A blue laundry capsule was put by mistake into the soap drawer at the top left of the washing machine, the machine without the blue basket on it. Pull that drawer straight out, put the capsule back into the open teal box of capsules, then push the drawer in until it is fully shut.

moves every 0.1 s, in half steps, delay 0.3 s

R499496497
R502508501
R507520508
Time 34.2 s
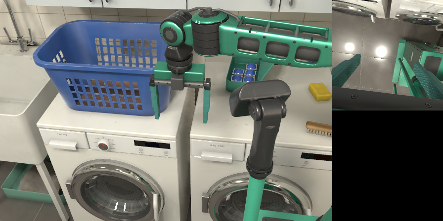C539 R503665445499600500598500481128e596593401

R516546517503500499500
R527574530
R536598539504500500500
R543610547504500500500
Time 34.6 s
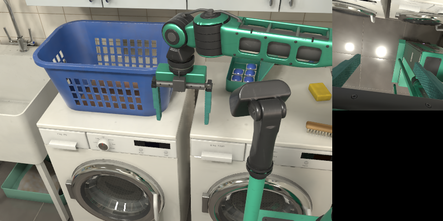C539 R505670448500600500598500481128e597593401

R546614546505500498500
R548620552505500498500
R545616548
R547618549504500500500
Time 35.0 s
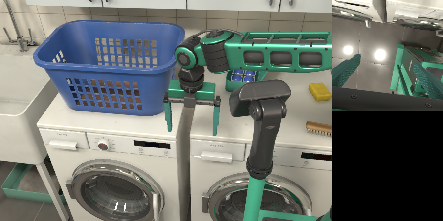C539 R514693457500600503598500481128e598593403

R546616546505500498500
R547618549505500498500
R543614547e451524556
R540602541504500500500
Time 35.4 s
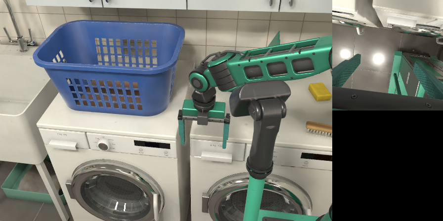C539 R524718468501600506598500481128e595595409

R533582533
R523554521504500500500
R511524510
R503510504
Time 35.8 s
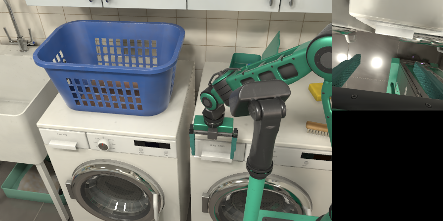C539 R533740477502600508598500481128e587599418

hold
hold
hold
hold
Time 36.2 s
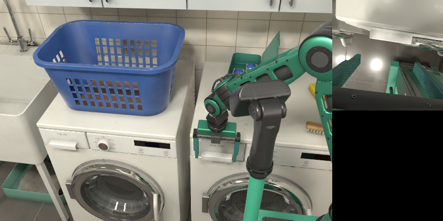C539 R534744478501600509598500481128e586600419

hold
R498496495
hold
hold
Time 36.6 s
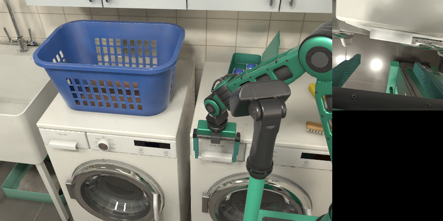C539 R534743478501600509598500481128e586600419

hold
R500506504
R503516513
R505532525
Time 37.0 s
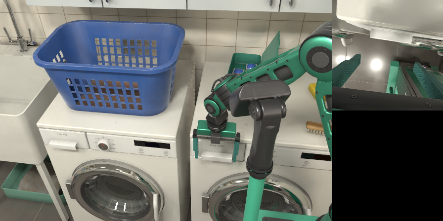C539 R534743478501600509598500481128e586599419

R508546533
R508550538
R508546538
R508538533
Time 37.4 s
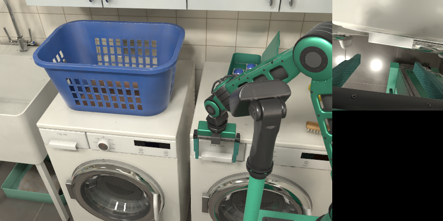C539 R535750483502600509598500482128e582602424

R506532528
R504526522
R502520517
hold
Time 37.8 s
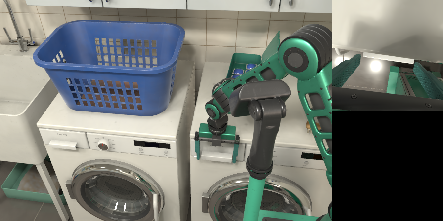C539 R537758490502600509598500481128e577607432

hold
R499498497
R499500497500500500460
R499498497500500500460
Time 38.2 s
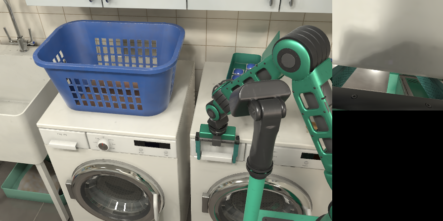C539 R537761493501600509598500481128e576609435

R499498497500500500460
R498498499500500500460
R498498499500500500490
R498498499500500500490
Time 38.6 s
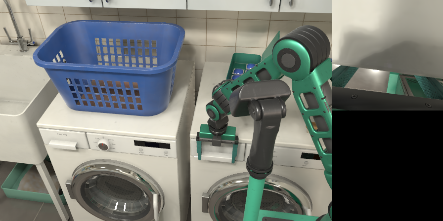C539 R537761493502600509598500481119e576609435

R498498499500500500490
hold
hold
hold
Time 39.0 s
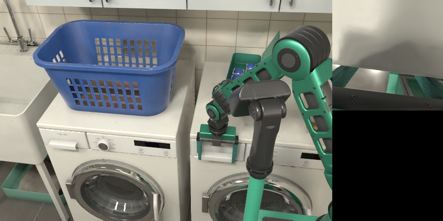C539 R537761493502600509598500481120e576609435

hold
R496498491
R495498479
R491498457
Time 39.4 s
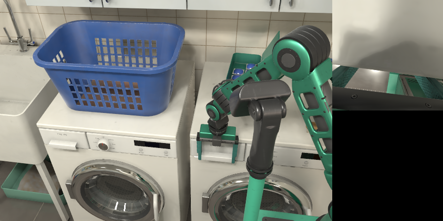C539 R537761493502600508598500481120e576609435

R486498439
R485498425
R482498412
R480498404
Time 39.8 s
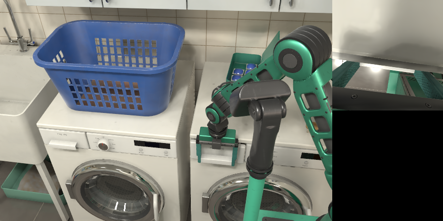C539 R536761486502600509598500481120e576607432

R481498402
R481498405
R480498404
R483498415e488498480
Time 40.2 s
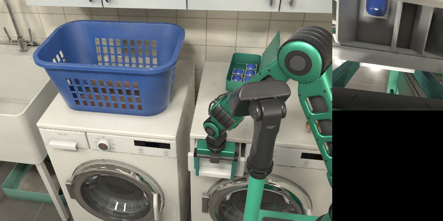C539 R533761468502600509598500481120e576605424

R486498432
R490498450
R492498467498498499510
hold
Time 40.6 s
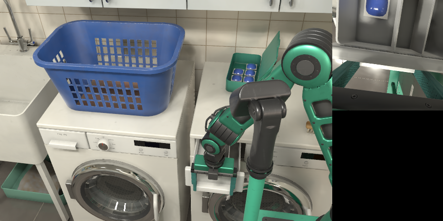C539 R529761451502600509598500481120e575603417

hold
R497498496
hold
hold
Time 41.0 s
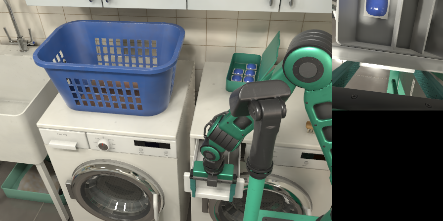C539 R529761447502600509598500481124e575603416

R500498500500500500500
hold
hold
hold
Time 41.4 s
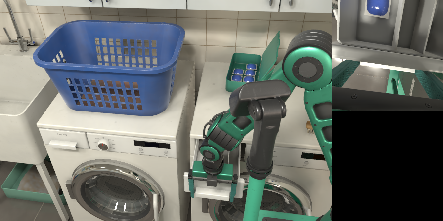C539 R528761447502600509598500482128e575603416

hold
R498486490
R498468483500500500491
R496438473
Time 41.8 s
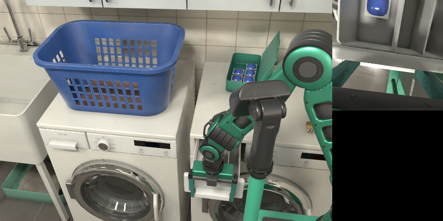C539 R528761447502600509598500482128e575603416

R493414470500500500460
R493394478502494501500
R496392500502484501460
R497418523505462503471
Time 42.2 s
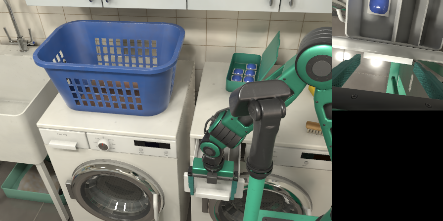C539 R528750443501600509598500482128e584598409

R493450544509444505483
R492478554511434505500
R493494557510432507496
R494500555510434507500
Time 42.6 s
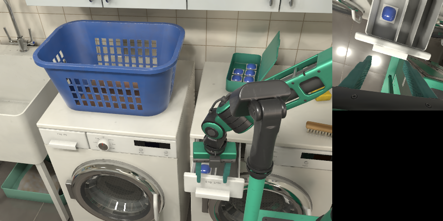C539 R527732447496599512600503507071e597593402

R494500555510434507496
R492498554512432506500
R492498554512432508495
R493500553512432508500
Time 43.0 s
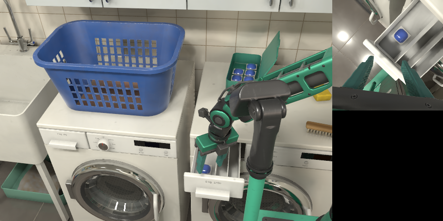C539 R525732459484598514584506553063e599593404

R495500554510434507497
R493500548511438505500
R496498543510444507500
R496498529506458505500
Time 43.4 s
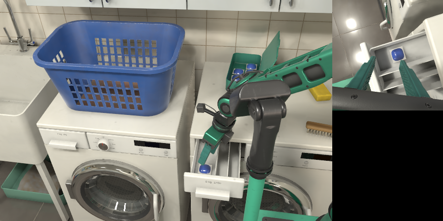C539 R524732471473596511549504587055e599594409

R497498519504474502500
R496498507502488501500
R498500499502496501500
hold
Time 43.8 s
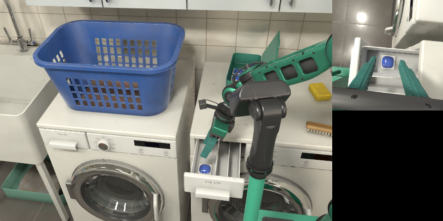C539 R524732478467594507520500598055e598595415

hold
R499508497
R501522498e473514531
R501546498
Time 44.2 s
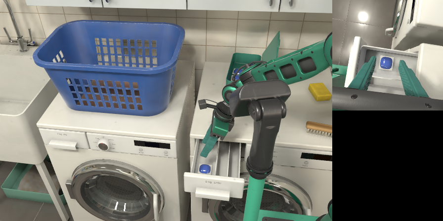C539 R523732479466594507518500598055e598595415

R501564498
R503580499
R503580499
R501572498
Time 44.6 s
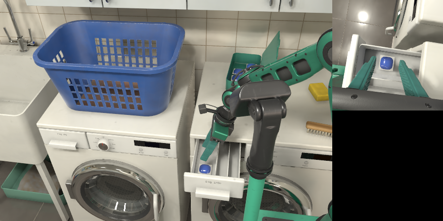C539 R524741479467594506518500598055e593598420

R501556498
R499540497
R499528497
R499512497
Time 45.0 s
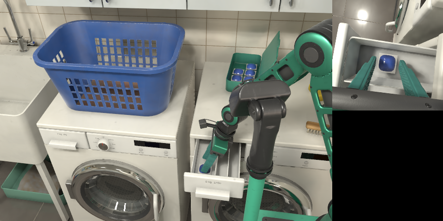C539 R524756479467594506518500598055e585603429

hold
hold
R499498497500500500497
R499498497500500500496
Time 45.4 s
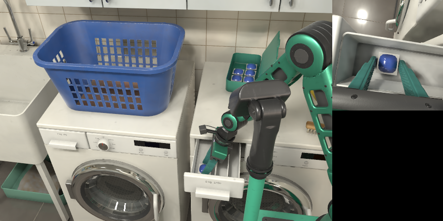C539 R524760479466594507518500598055e583605432

hold
hold
R499498497500500500497
hold
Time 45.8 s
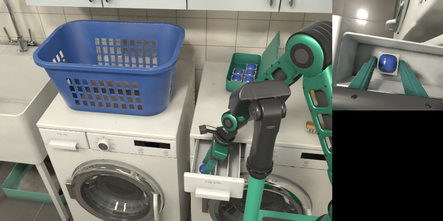C539 R524760479466594506518500598051e583605432

R501498498500500500497
hold
R498500499500500500497
hold
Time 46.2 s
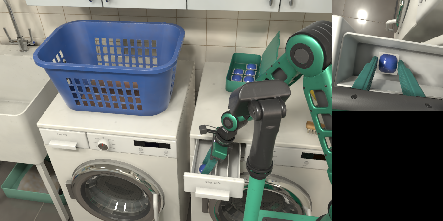C539 R524760479466594506518500598045e583605432

hold
R499498497500500500497
hold
hold
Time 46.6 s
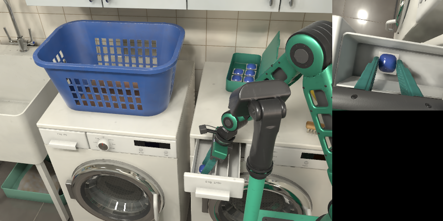C539 R524760479466594506518500598042e583605432

hold
R501486498500500500497
R501468498500500500496
R499436497
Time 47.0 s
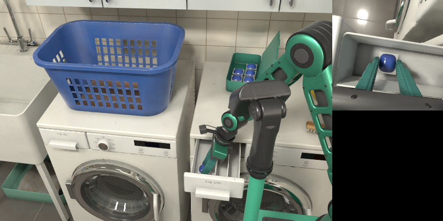C539 R524760479466594506518500598040e583605432

R499412497
R499394497
R501392503500502500500
R507396526504512502500
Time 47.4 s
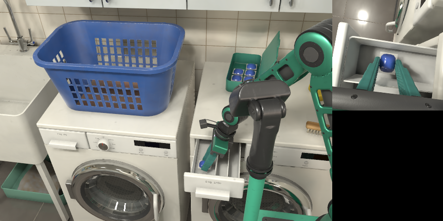C539 R524748479466594506518500598037e590600425

R516404556506522505500
R528430589507534508500
R538452614511544510500
R540468624512548511500
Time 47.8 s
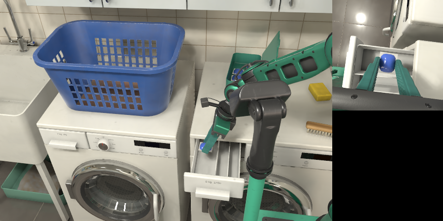C539 R526727484465593511526498597037e600594413

R542470628512548511500
R546472629511548513500e478514547
R544474624513546514500
R544474624514546512500
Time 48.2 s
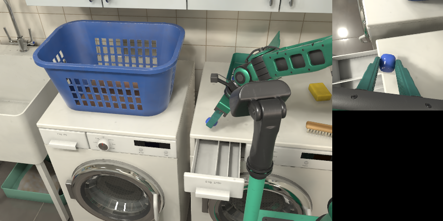C539 R535719510465589529556495582037e603594415

R546478625512546511500
R547480628512544511500
R549482628512544511500
R548484626512544508500
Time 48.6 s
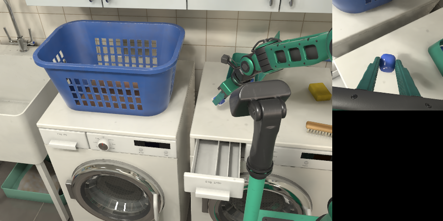C539 R544714536470583547581495559037e600597422

R548486626512544508500
R548490621511540510500
R548492621512540511500
R549494624513540509500
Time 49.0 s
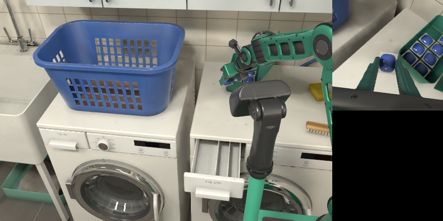C539 R555711564482577561595498530037e595602433

R546496620512538508500e461570597
R549498620511538510500
R548500621511536510500
R545502609510532507500
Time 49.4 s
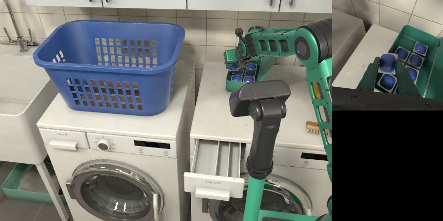C539 R565710590495572570600504503037e589611448

R538502596508528506500
R528500568507522504500
R516498540505514503500
R505496516
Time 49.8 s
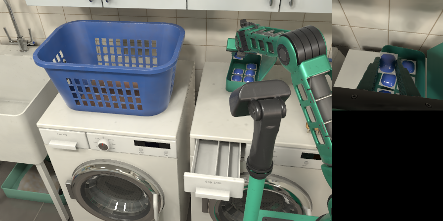C539 R575711613509568573597510479037e585625464

hold
hold
R497498496
R497500496
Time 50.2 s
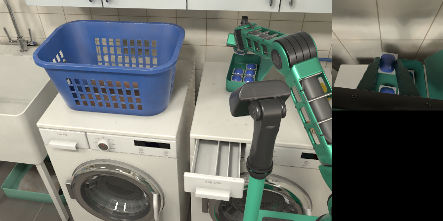C539 R578711619512567574596512473037e584629468

R499510493
R499524488497502501500
R499546488487500503500
R500562491479498505500
R503560495482498504500
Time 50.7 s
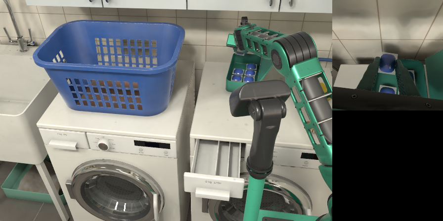C539 R578712619512567574596512473037e584629468

R497550496489498503500
R497542496
R499530497499500502508
R499514497
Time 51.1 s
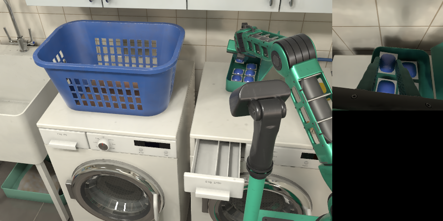C539 R578724618510575566595512472037e586634474

hold
hold
hold
hold
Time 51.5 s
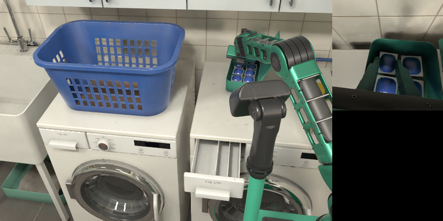C539 R578730618509576565595512472037e586636475

hold
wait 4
R502496496
hold
hold
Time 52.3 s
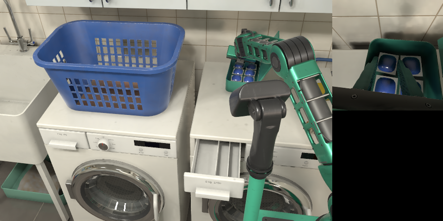C539 R578730618509576565595512472045e586636475

hold
R499484493
R497468487
R498446479503500499500
R495434470508500497500
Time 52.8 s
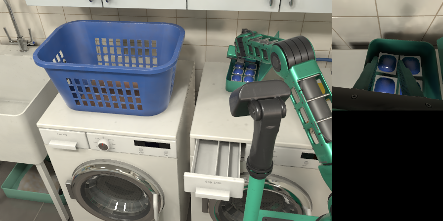C539 R578730618509576565595512472045e586635475

R490424454514502494500
R483430437517502493500
R473452405506500496500
R468478378494500499500e491456439
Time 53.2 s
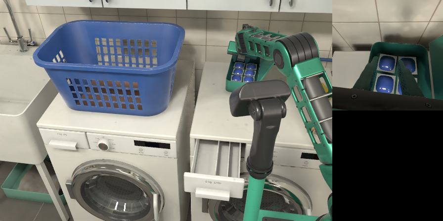C539 R577717612511572569595512473045e586626466

R463494366487498500500
R459496362484498501500
R461496361481498502500
R459498362481498502500
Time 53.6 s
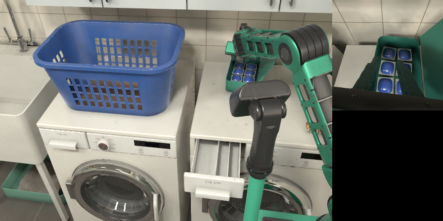C539 R572711593511571569596511473045e584613449

R461500365482498500500
R460502363482498500500
R460504363481498502500
R460506363481498502500
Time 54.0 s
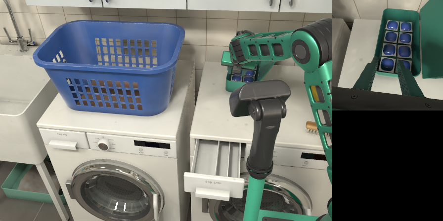C539 R563710565509578561596509474045e588603433

R458508364479498501500
R459508362479496501500
R461510361481496502500
R460512363481498502500
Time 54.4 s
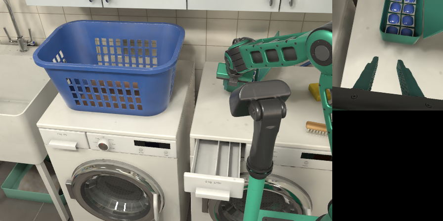C539 R555712537507585552597507475045e593597420

R458514364479498501500
R459516362479496501500
R458516359479496501500
R460518360479498501500
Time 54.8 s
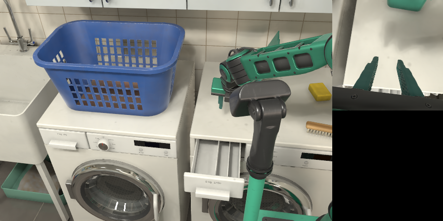C539 R547714509505591541597505476045e598594410

R460522360479498501500
R460522363479496501500
R459524362479496501500
R460526364479496501500
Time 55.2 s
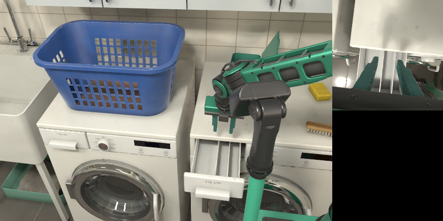C539 R539718480504596529598503478045e601593403

R465542381481498502500
R471562399483498502500e459510519
R478584433486498502500
R489590465
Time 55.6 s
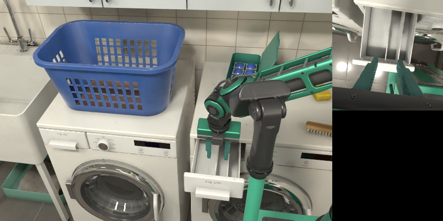C539 R531723453503599516598501481045e601592401

R498584504
R505568530
R510540555
R513514570
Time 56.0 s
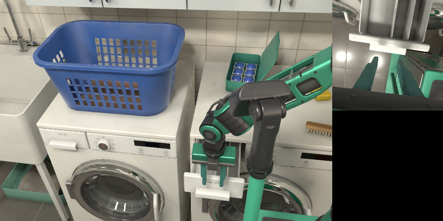C539 R528740442502600509598500482045e589596407

R515500584503500499500
R517500599507500499500
R517498603509500500500
R518498601507500499500
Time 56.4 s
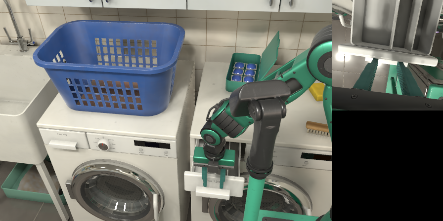C539 R530748454502600509598500482045e585598414

R517498603508500497500
R517498599508500497500e479522545
R516498587507500499500e480522544
R512498569
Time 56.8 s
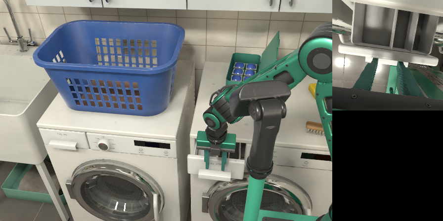C539 R534748476503599513598500481045e584601421

R508498549
R506498532
R503498520
hold
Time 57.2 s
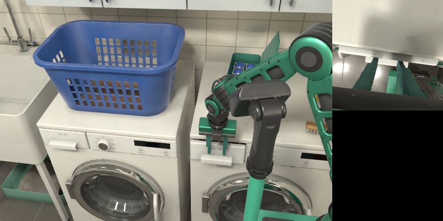C539 R537748493503599516598500481045e582603426

hold
R502496505507500499500
R499494493507500499508
R495486466
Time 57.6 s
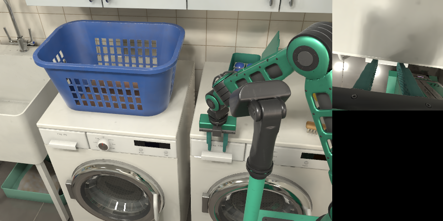C539 R537748494503599514598499481045e582603427

R487476437504498500540
R483464419503498499540
R484458418501500498540
R485454420500500500534
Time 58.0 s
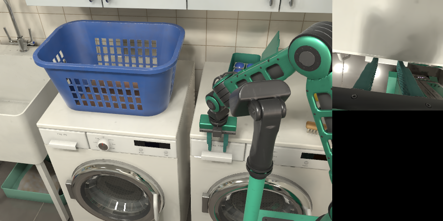C539 R537746490503599516598500481045e584601422

R487456428500500500540
R493470449500500500532
R492482467
R497490485
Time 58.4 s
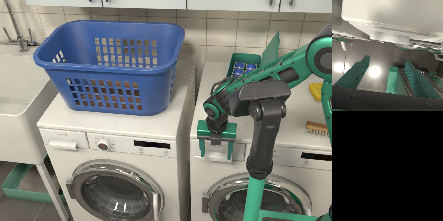C539 R534737474503598518598500482111e590596411

hold
hold
hold
hold
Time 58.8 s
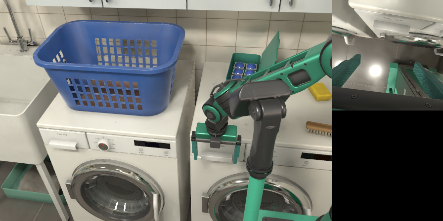C539 R533734468503598518598500482128e592595409

hold
R498500499
hold
hold
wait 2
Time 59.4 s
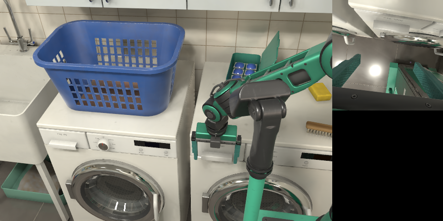C539 R532734468503598517598500482128e592595409

hold
hold
hold
hold
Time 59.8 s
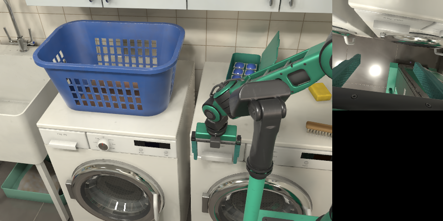C539 R532734468503598517598500482128e592595409

hold
hold
hold
hold
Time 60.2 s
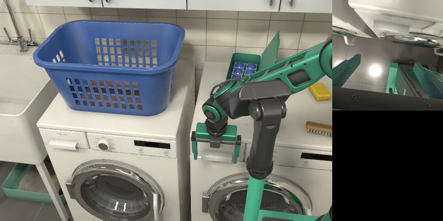C539 R532734468503598517598500482128e592595409

done
